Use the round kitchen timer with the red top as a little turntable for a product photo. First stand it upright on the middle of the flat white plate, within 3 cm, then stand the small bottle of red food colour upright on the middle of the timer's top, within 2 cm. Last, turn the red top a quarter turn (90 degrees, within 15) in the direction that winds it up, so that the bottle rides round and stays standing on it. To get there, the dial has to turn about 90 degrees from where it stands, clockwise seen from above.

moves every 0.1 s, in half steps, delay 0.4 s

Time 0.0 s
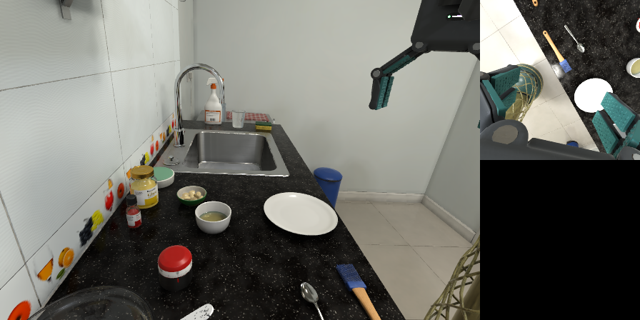C523 R565517337500600500428500569112e670402352

hold
R493504501500502500500
R479510501499504501497
R456522501499508501500
R435534502499512501497
R419544504499514504500
R411546504497514506497
R411544507496516504500e412532483
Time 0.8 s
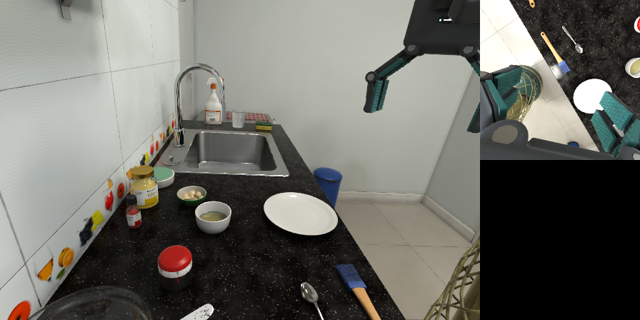C523 R562519337499600499429500571109e668402351

R412544505497516503500e415536480
R412546505499516504500
R411546504497516506495
R412546505497516506500
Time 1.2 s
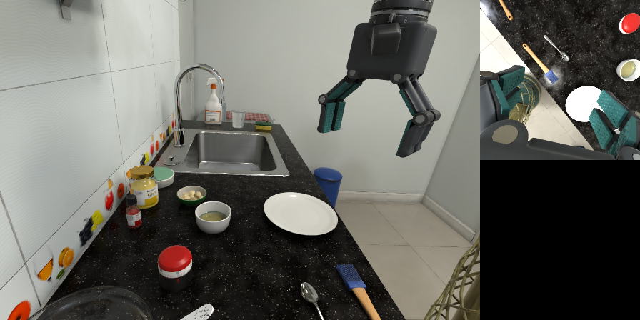C523 R544528338497600498437500578104e651406349

R412544505499516507497
R409544505499516507500
R411544504497516506500e425552490
R412546505497516506500
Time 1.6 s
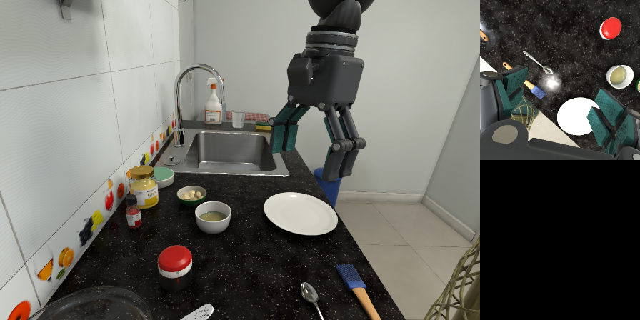C523 R525538339495600496447501585099e632415346

R412546505499514507495
R414546504497514506500
R414548504497516506500
R425556504499514504500
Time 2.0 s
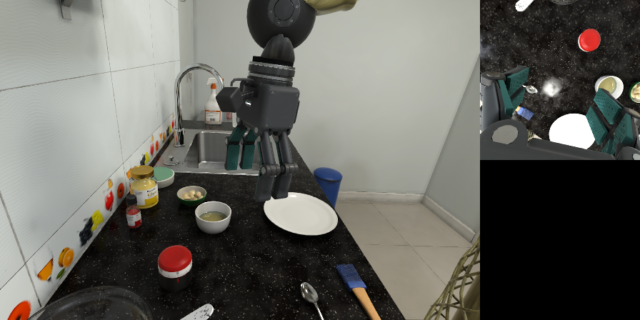C523 R505548340492600496458500591096e615425344

R442568501499510504500e448564490
R463562497e462552490
R483546497500502503500e476532496
R497524497
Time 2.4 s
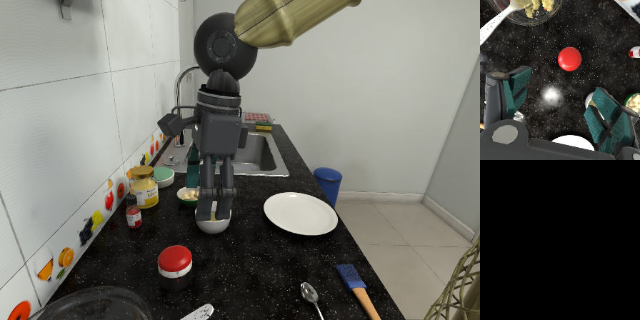C523 R486559341488599496468500595091e599438343

hold
R501498499
hold
hold
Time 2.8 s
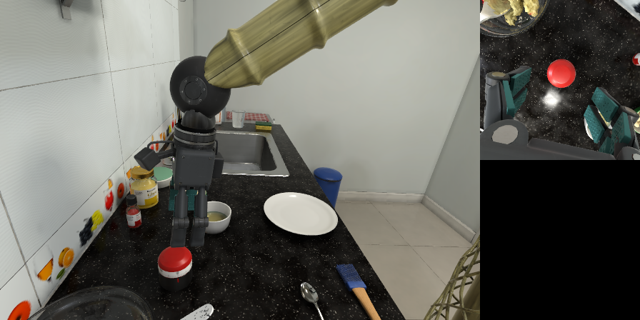C523 R479571341487599496472500596091e589450342

hold
hold
R503496497
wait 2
R500502500
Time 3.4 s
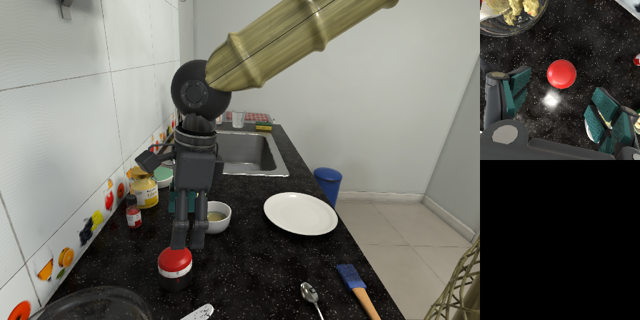C523 R479572341487599496472500596091e589450342

R494514500
R490530499501498501500
R483552497
R480572497
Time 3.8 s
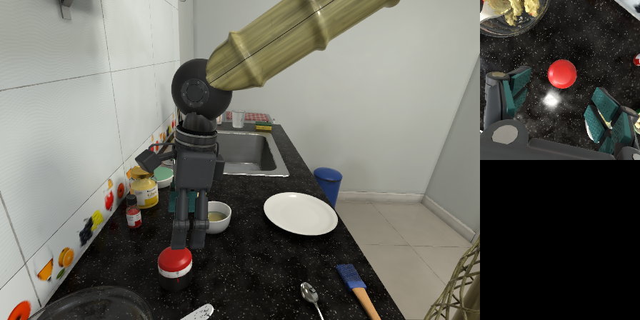C523 R480571341487599496472500596091e589450342

R483576497
R489568497
R496548499e483534497
R499532499e490524496
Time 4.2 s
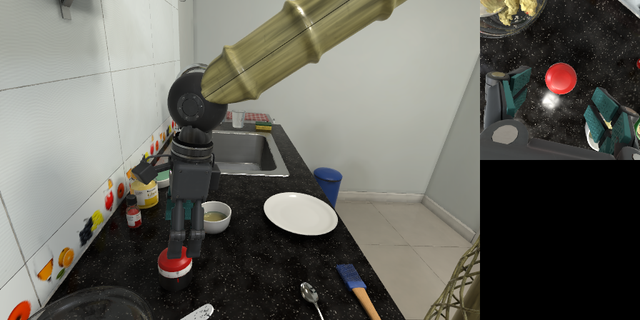C523 R477578341486599497471499596091e586455342

R500516497
hold
hold
R503498500500500500460
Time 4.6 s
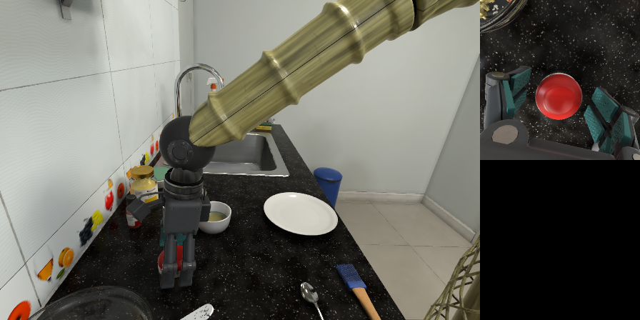C523 R474593340487599497471499596091e580465342

R503498500500500500460
R500498500500500500460
R500498500500500500460
R500498500500500500460
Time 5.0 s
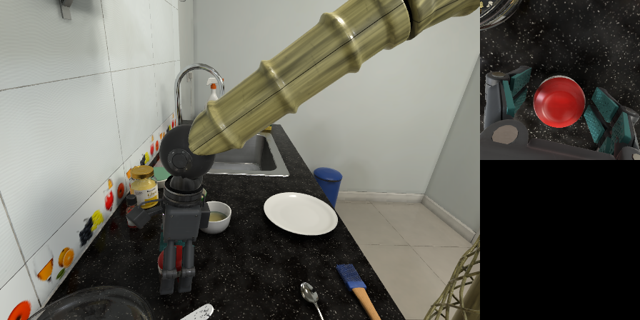C523 R474595340486599497471499596091e579466341

R501498499500500500490
R503498500500500500490
R503498500500500500490
hold
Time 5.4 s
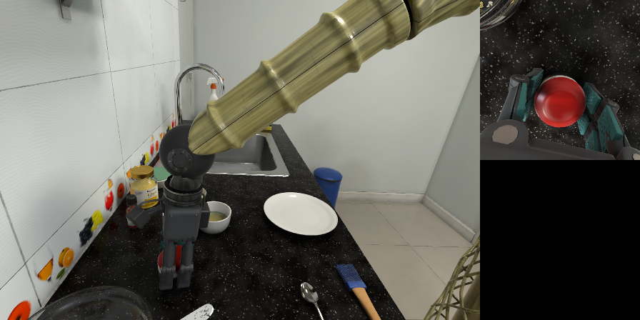C523 R474595340487599497471499596061e579467341

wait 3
R501482499
R503460500
R513430507500502500500
R525412517
R546418533500504500500e545426509
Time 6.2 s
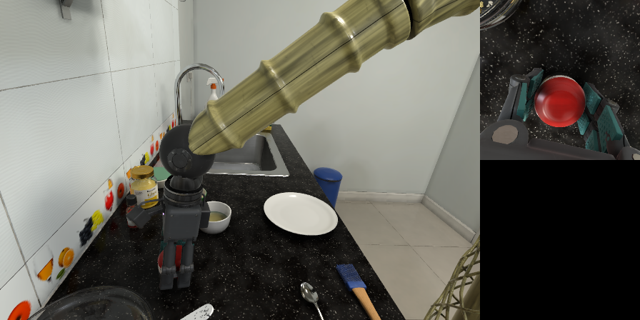C523 R474595340487599497471499596061e579466341

R565438548500506500500e549426510
R577466558500508500500e545430517
R582486565501508499500e539438523
R586496567500508497500e535446524
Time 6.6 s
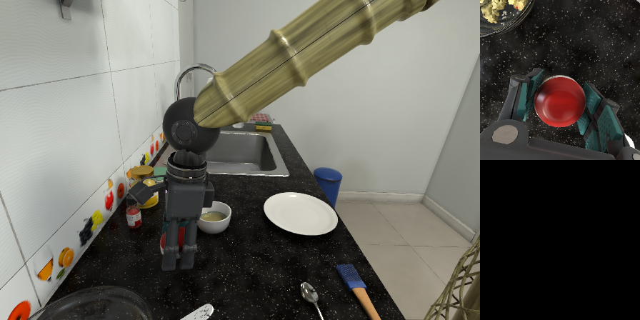C523 R476582342486599496472500596061e584457343

R586498564500508497500
R586500564501508499500
R587498566501508499500
R586498567500508500500
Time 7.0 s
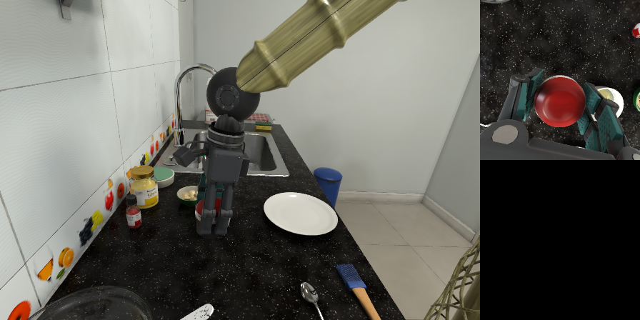C523 R492574354485599497477500597061e594441347

R585498565500508500500e528458537
R585500565500508497500e528462537
R586500564501508499500e527464544
R586500567501510499500e527464550
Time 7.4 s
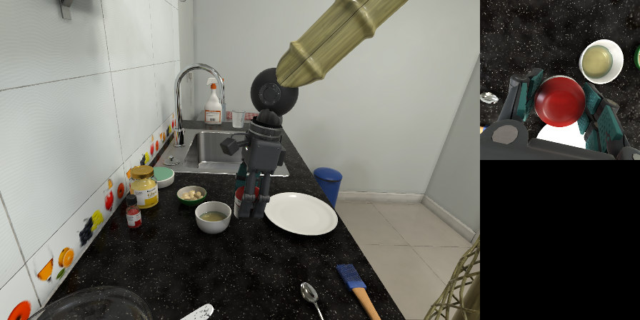C523 R511573369486599498483500599061e601430354

R583504567500510500500e521468552
R572528556499506499500
R556552543501506499500
R531554523501504499500
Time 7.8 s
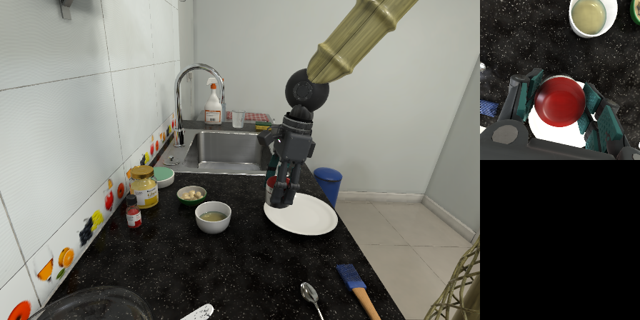C523 R529574383485599499489500599061e607421365

R511542509
R504518501
hold
R501498499
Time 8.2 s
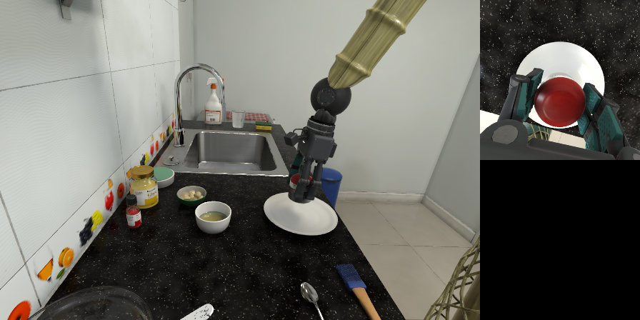C523 R545579396485599499495500600061e607417378

hold
hold
R501498499
R501500499
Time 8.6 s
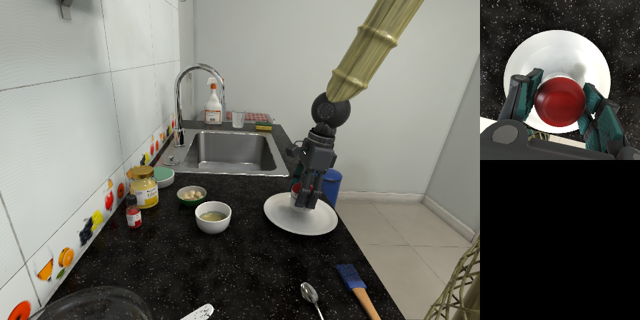C523 R546585397486599500496500600061e603419382

R501510499
R499522499
R497534500
R499532499
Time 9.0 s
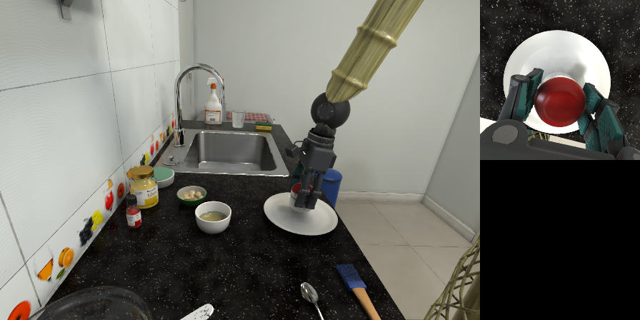C523 R546585397486599500496500600061e603419382

R501522499
R501510499499500501525
hold
hold
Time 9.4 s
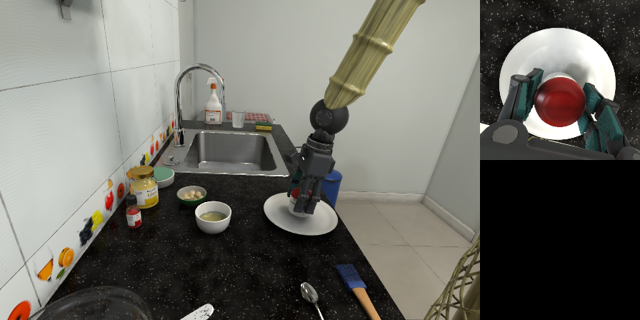C523 R546590397486599500496499600061e599422384

R500500500
hold
hold
hold
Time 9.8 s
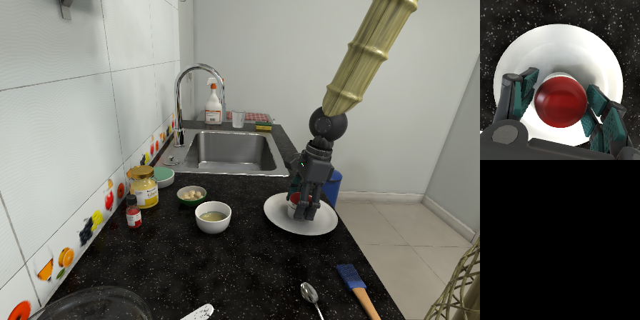C523 R546594397486599499496500600083e596424388

hold
hold
hold
R501482499
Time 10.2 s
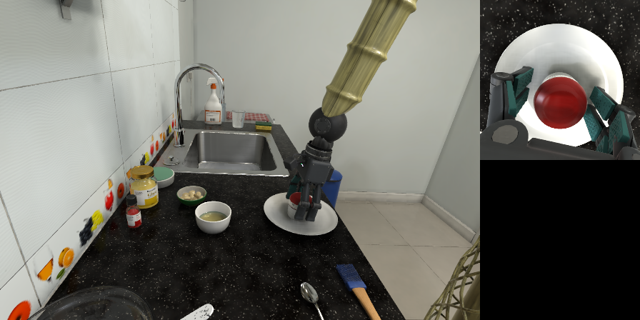C523 R546594397486599499496500600086e596424388

R500464500
R500438500
R496416499501500499497e567462440
R472412494501502499500e560474424
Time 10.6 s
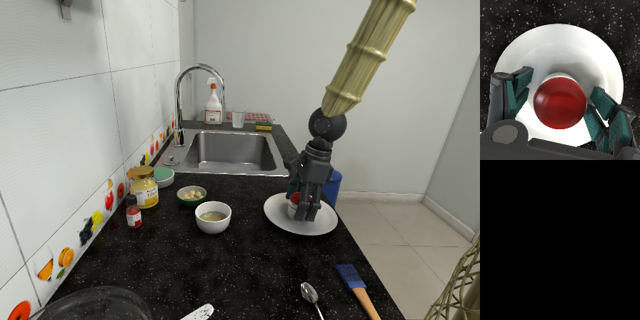C523 R546594397486599499496500600086e596424388

R445426487501504499495e536494428
R419456484501506499500e500516438
R404484485500508500496e471536448
R398498482500508500500
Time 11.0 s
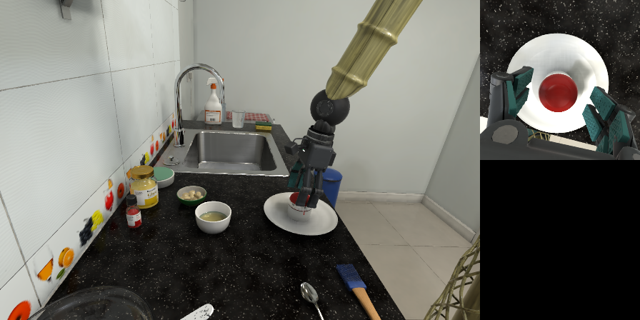C523 R545581397486599499496500600086e606417380

R400500478500506500497
R401498480500506500500
R400498481500508503497
R398500482500508503500
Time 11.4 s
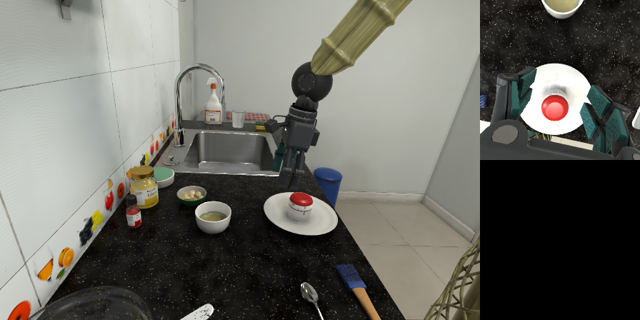C523 R529570394486599500500500600077e608420367

R400500481500508503496e452558477
R400500481500508503500e452562480
R403500481500508503497e452562488
R401500483499508501500e451566493
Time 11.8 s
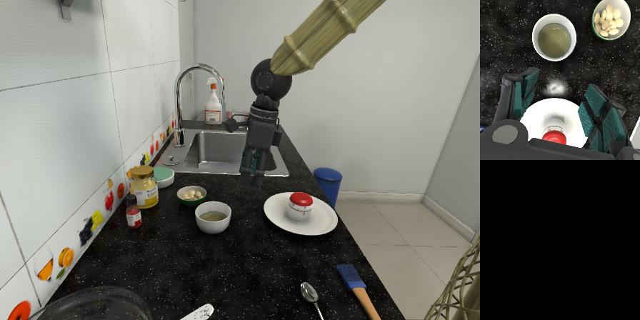C523 R507570389487599501505500600071e597431359

R398498482499506501496e449568497
R400500481501506501500e450570504
R401500483500508503497e450572510
R403498484500508503500
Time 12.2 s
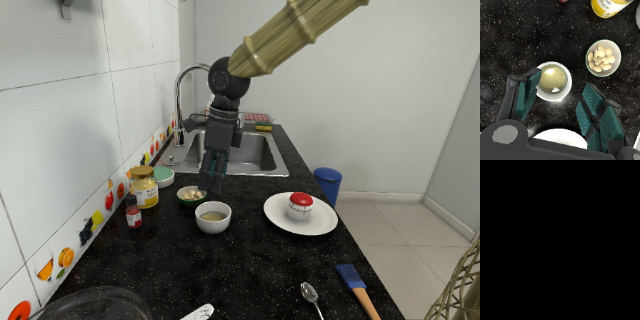C523 R485570385487599502511500599064e587445355

R408496484500508503500
R432500488
R456500493
R480496497500502503500
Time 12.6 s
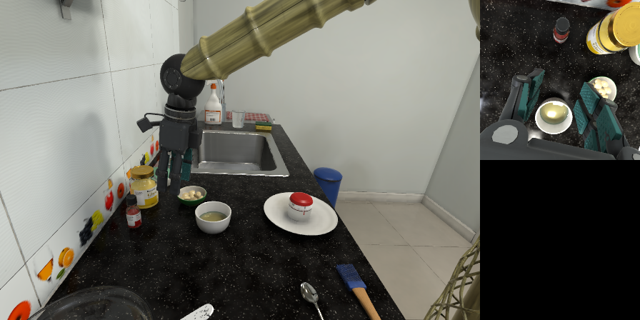C523 R463571380487599502516500599057e576461355

hold
R501496499499500501500
hold
R501500501
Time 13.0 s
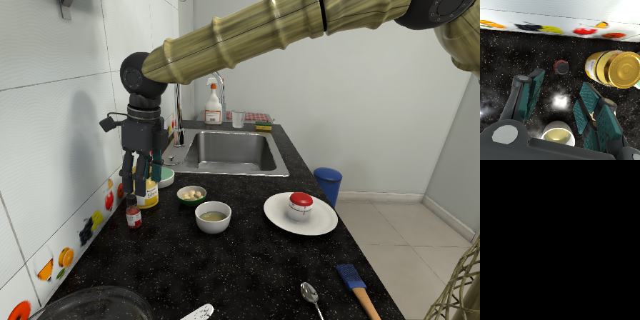C523 R447571377487599503519499598057e567474359

R500512500
R497530497499500501500
R493554499
R490572501
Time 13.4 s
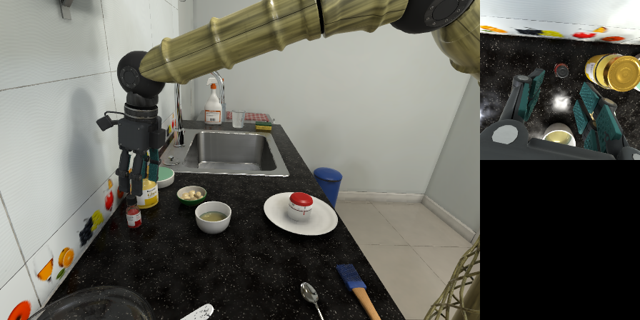C523 R446571377487599503520500598057e567475359

R490574501e483552500
R492566500
R494548497
R497532500
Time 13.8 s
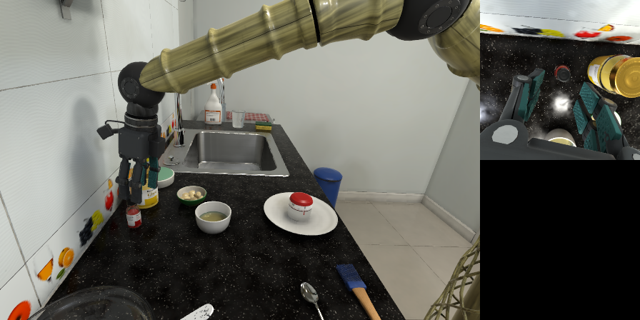C523 R445577377486599502520501598057e565479360

R500514500
hold
hold
R503498500501500501460
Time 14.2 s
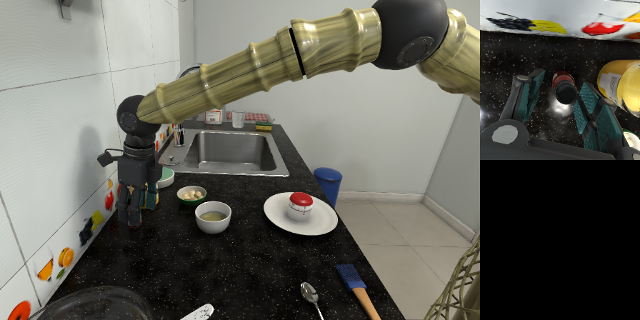C523 R443592377487599502520500598057e561489360

R501498501501500501460
R500498500500500500460
R500498500500500500461
hold
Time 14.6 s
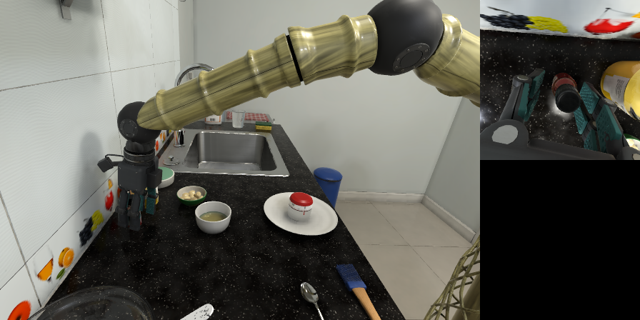C523 R443594377486599502520501598057e561491361

hold
hold
hold
R504480499
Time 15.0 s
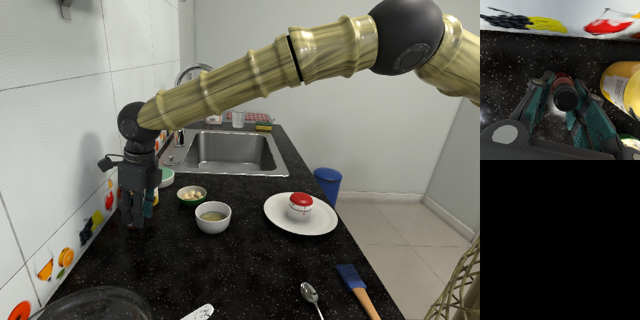C523 R443594378486599503520500598030e561491361

R509460497
R514428497
R524406499500498500500
R541402502500494500500e537414486
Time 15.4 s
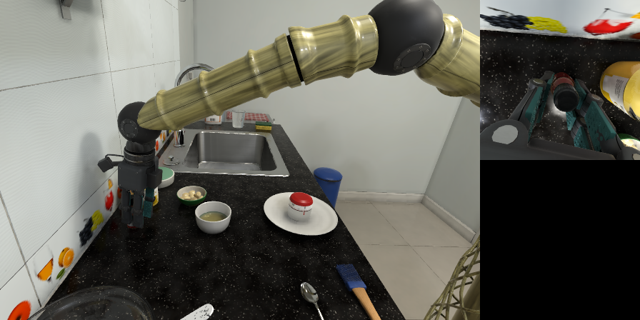C523 R443594378486599503520500598030e561491361

R561416507501490499500e547408482
R582440512501484499500e554400486
R596464517500478497500e557402495
R605484520500476497500
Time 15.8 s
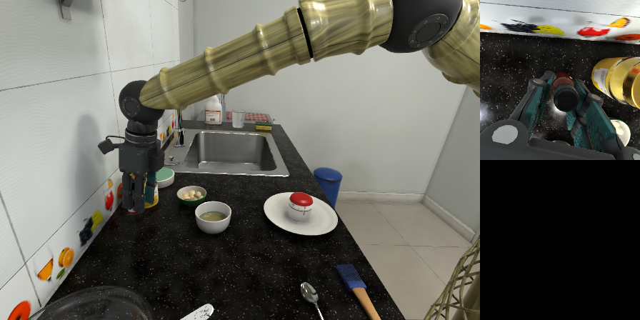C523 R445581377485599502519501598030e565479360

R607496520500474497500
R609502522501474499500
R609502522500474500500
R609502522500474497500e549432533
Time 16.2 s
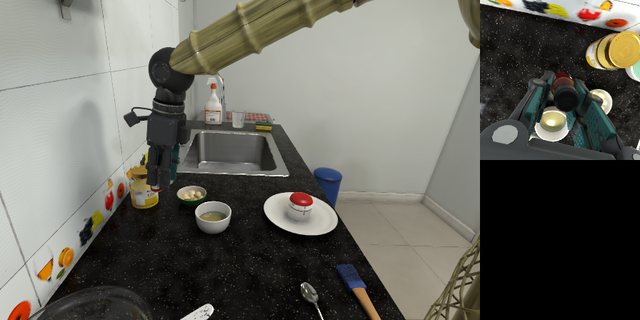C523 R461567380485599501508501600030e576458357

R610504520500474497500e546436536
R607504520501474499500e545438543
R607504520501474499500e545440551
R607502523499474499500e546446555
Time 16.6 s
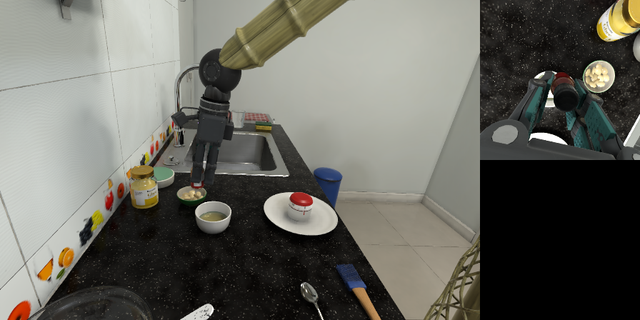C523 R484567385485599498489500599030e588439363

R606502522499474499500e545452557
R607504523501474499500
R607502523501474499500
R606502522500476497500
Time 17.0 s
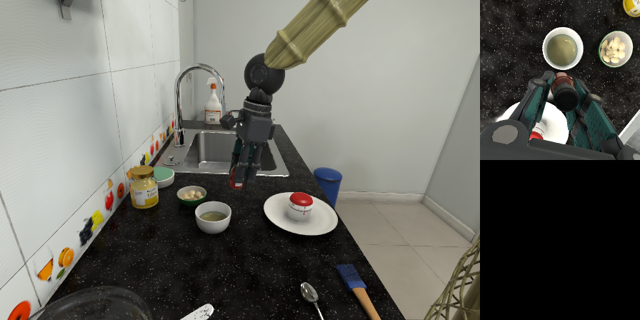C523 R508568390485599496470500595030e598425372

R597502522499478499500
R575502516500482500500
R548500509501488499500
R523500503501494499500
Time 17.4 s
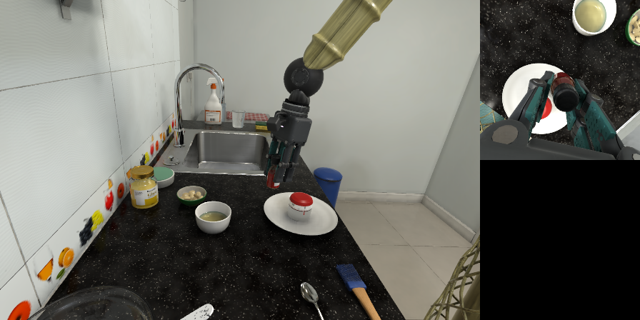C523 R531568395487599493452500588030e609414386

hold
hold
R500500500
hold
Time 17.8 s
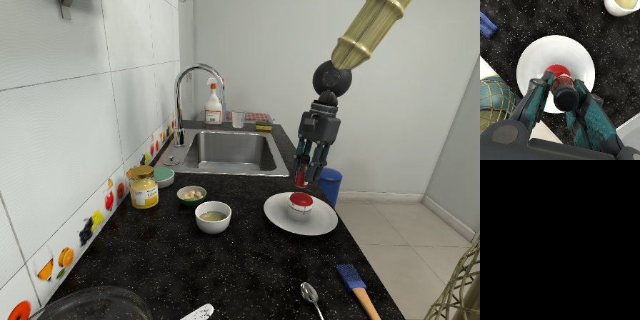C523 R548569399488599491441500581030e616409397

hold
hold
hold
hold
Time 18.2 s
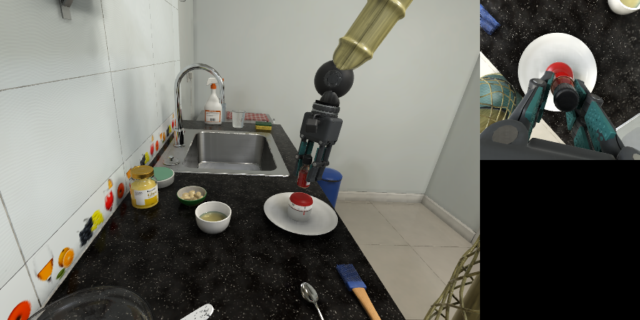C523 R548569399488599491440500580030e617409397

R500508497501500499500
R501518496
R501528496
R501532499
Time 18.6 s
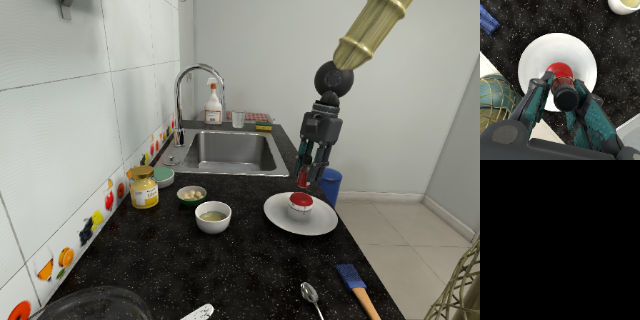C523 R548569399488599491440500580030e616409397

R501526499
R501518499500500500540
R501508499500500500540
R501504499500500500540
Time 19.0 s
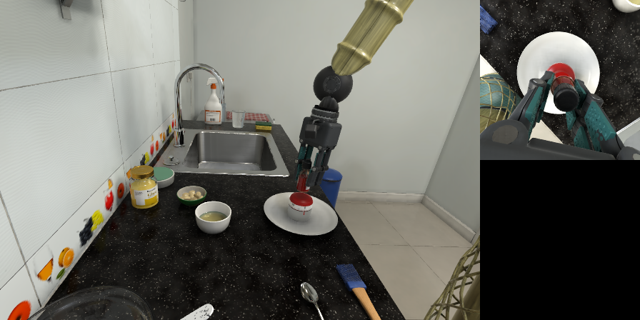C523 R548573399489599492440500580030e613411397

R500500500500500500535
hold
hold
hold
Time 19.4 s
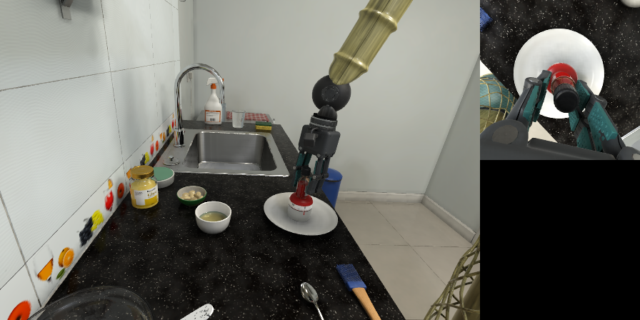C523 R549577399489599492440500580049e609413398

R501498499
hold
hold
hold
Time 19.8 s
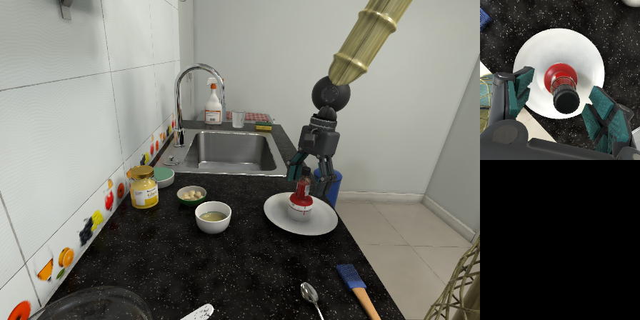C523 R548577399489599492440500580084e609413398

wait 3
R499502499503500497500
R496504499506500492500
R492510494513500485500e479524405
R487514490517500477500e471538374
R485516487520500475500e470550367
R486516489520500475500e468558377
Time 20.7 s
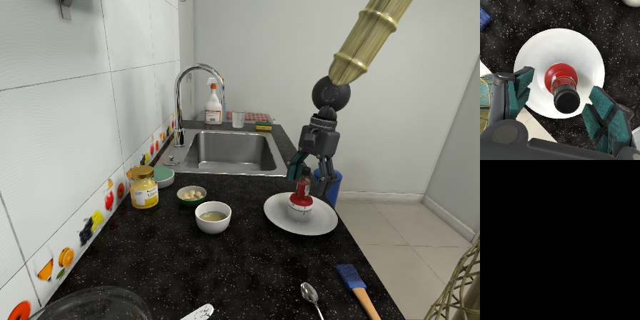C523 R548577399490599493440500580084e609413397

R487516493521500473500e468566385
R486516491521500473500e469570401
R487522490520500475500
R489528491519500476500
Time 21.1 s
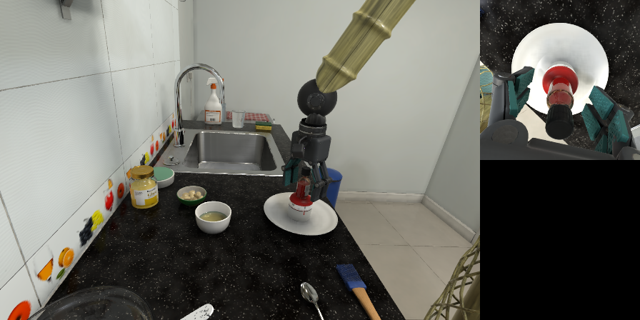C523 R546580397505600504440500580084e604421373

R494530497513500482500
R499526499509500489500
R501514501
hold
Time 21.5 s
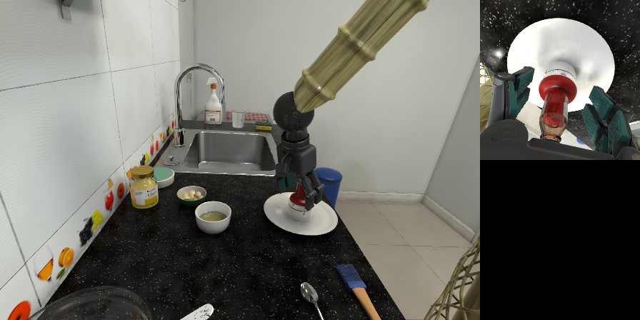C523 R543584394525595519440500580084e597436351

hold
R503498500500500500460
R500500500500500500460
R500500500500500500460
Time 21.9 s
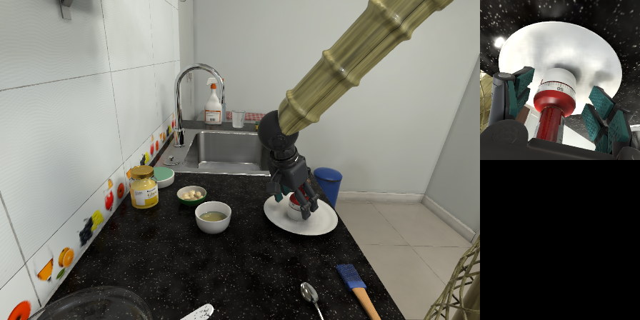C523 R542590394534591525440500580084e592445345

R501500499500500500460
R501500499500500500490
R501500499500500500490
R503500500500500500490
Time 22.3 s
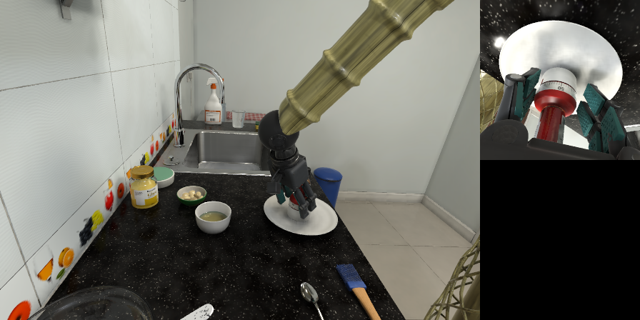C523 R542590394534591525440500580061e592445345

hold
hold
hold
hold
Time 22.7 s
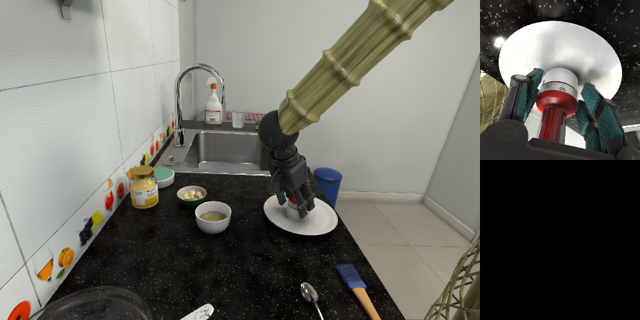C523 R542590394534591525440500580061e592445345

R500508500
R500516500
R500516500500508500500
R499516501499518501500
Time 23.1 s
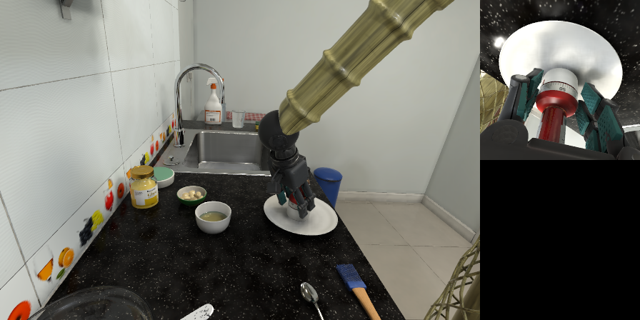C523 R542590394534591525440500580061e592445345

R499516504499530501500
R497516506497536503500e480512517
R499516507497538503500e480512520
R499516507500538503500
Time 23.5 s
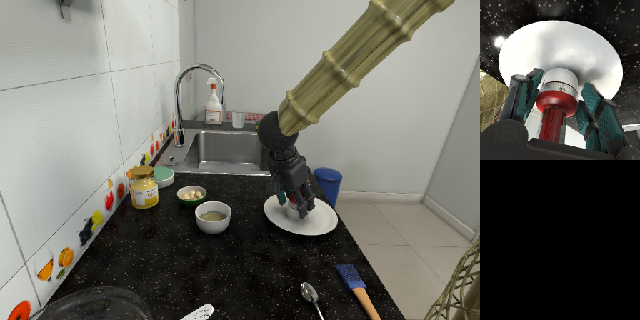C523 R542590394535590525442500581061e591446344

R499516507500540503500
R500516506500540503500
R501516507500540503500
R501516507500538503500
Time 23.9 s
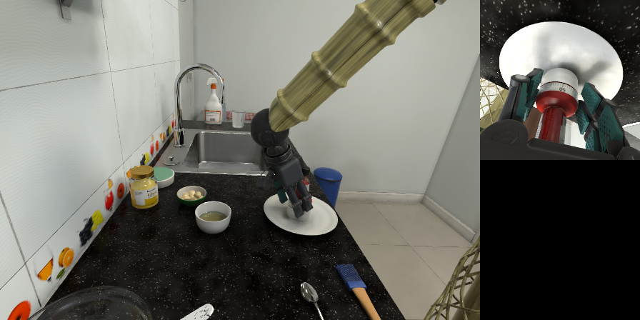C523 R541590395540590516464500593061e588448347

R501516507500540503500
R503516506500540503500
R504516507500538503500e490504513
R504516507501538504500e491504511
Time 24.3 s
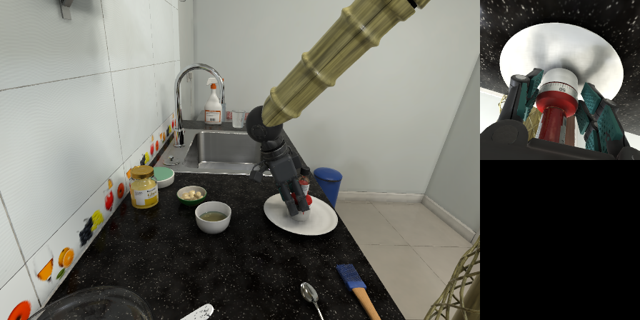C523 R541590396543590503492500600061e585449352

R506516506503540503500
R506516506501540501500
R506516506501538501500
R506516506501538501500
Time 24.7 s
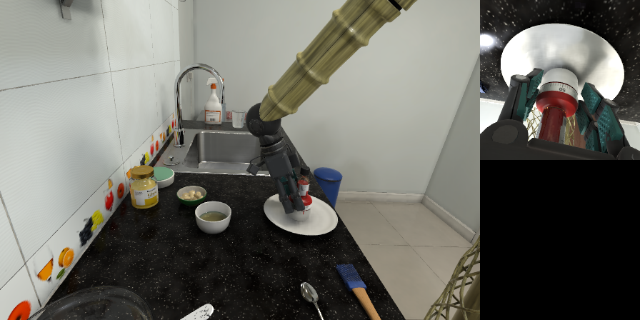C523 R541590398542590490521501598061e582449357

R507516504503540500500e496502510
R507516504504540501500e497502503
R508516503504538501500e499500504
R508516503503536500500e499498507
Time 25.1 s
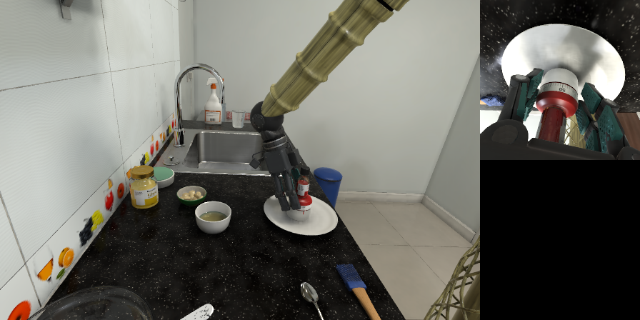C523 R541590399537590478548501587061e581448361

R508516503503532500500e499500504
R507516501503524500500
R506510500503512500500
R504504499
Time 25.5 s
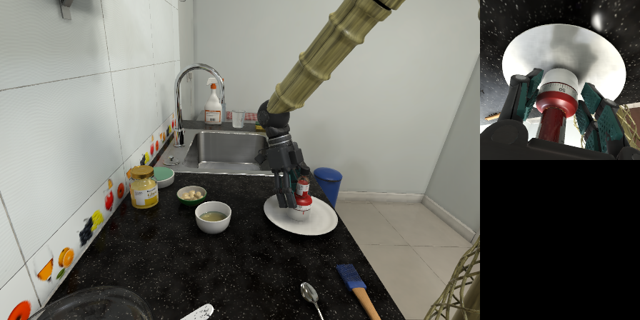C523 R542590400529590468572501569061e581446365

R504504499
hold
R504504499503500500500
hold
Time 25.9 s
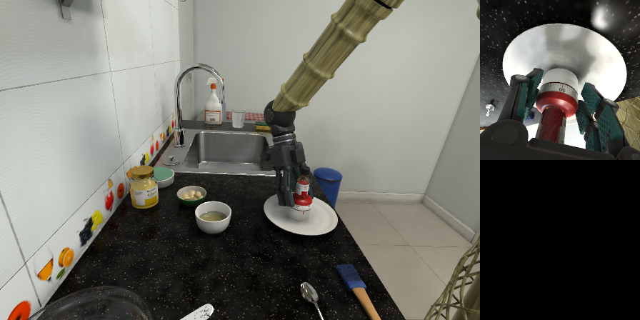C523 R542590401523590464583501556061e581445367

hold
R501504499503500500527
hold
hold
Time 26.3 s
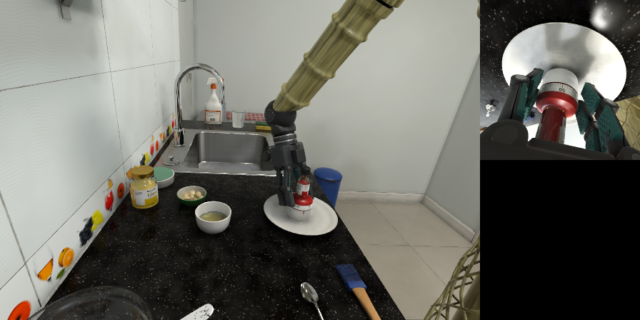C523 R543590401523590464583501555061e582445366

R500500500
R501496501
R499488504
R494476508
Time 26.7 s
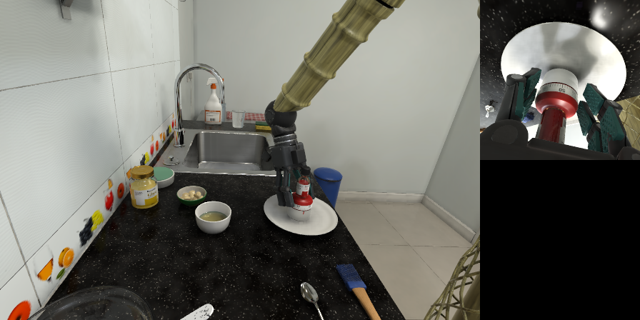C523 R543590401523590464583500555077e582445366

R489454517
R486434525e520476503
R483422531e523472503
R481420530e523472506
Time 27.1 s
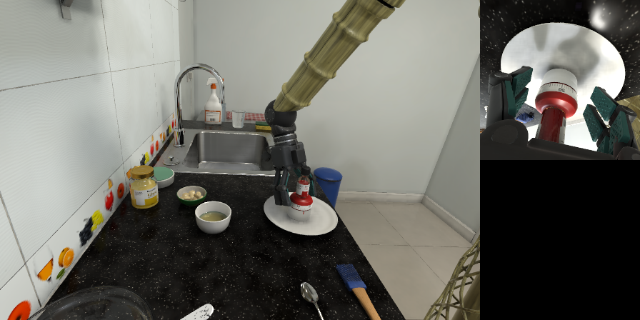C523 R543589401523591465583500555088e582444365

R480422528e521474510
R483430528e518478510
R487448521
R493468513
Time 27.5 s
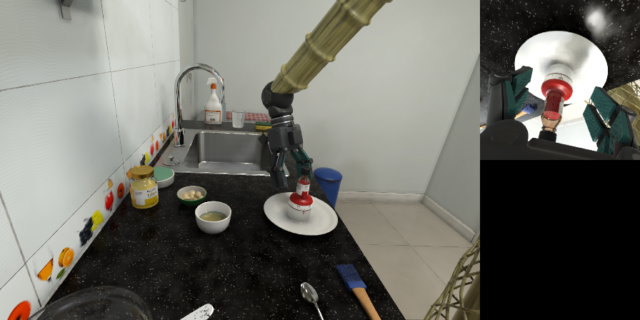C523 R539576406523591465583500555088e586439366

R497484506
hold
hold
hold
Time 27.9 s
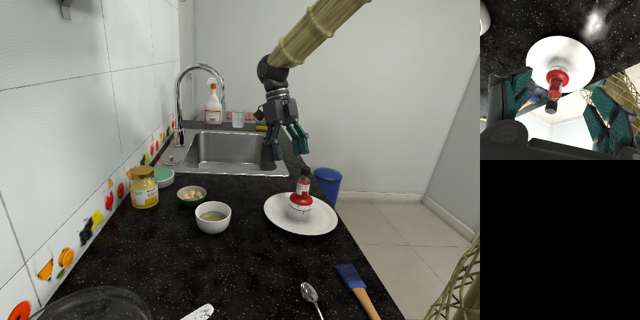C523 R535561412523591465583500556088e591434368

hold
hold
hold
hold
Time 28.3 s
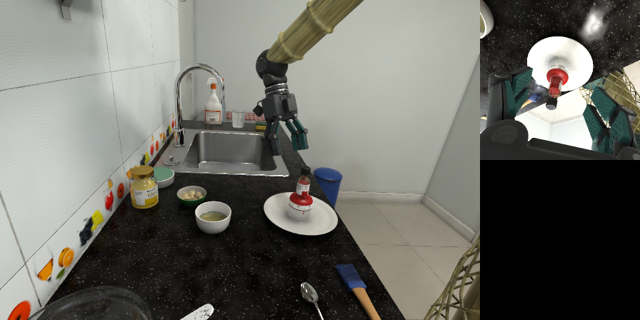C523 R535560413523591465583500556088e591433369

hold
hold
hold
hold
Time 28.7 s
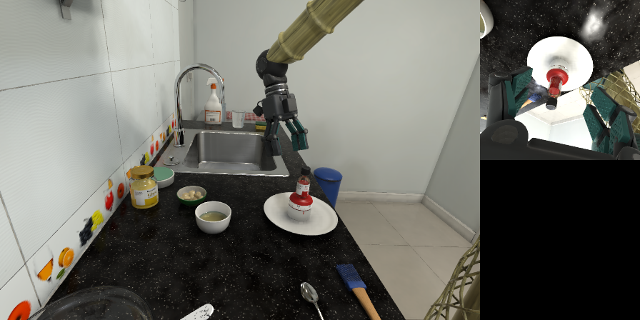C523 R535560413523591465583500556088e591433369

hold
hold
hold
hold
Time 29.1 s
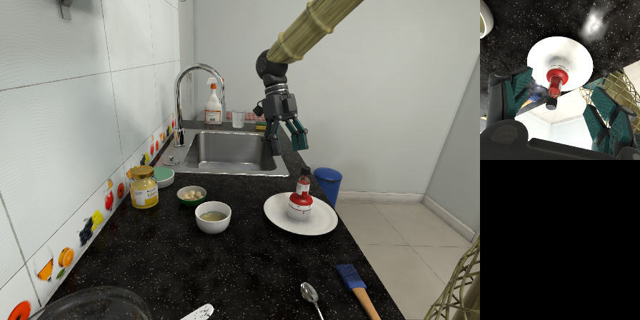C523 R535560413523591465583500556088e591433369

done
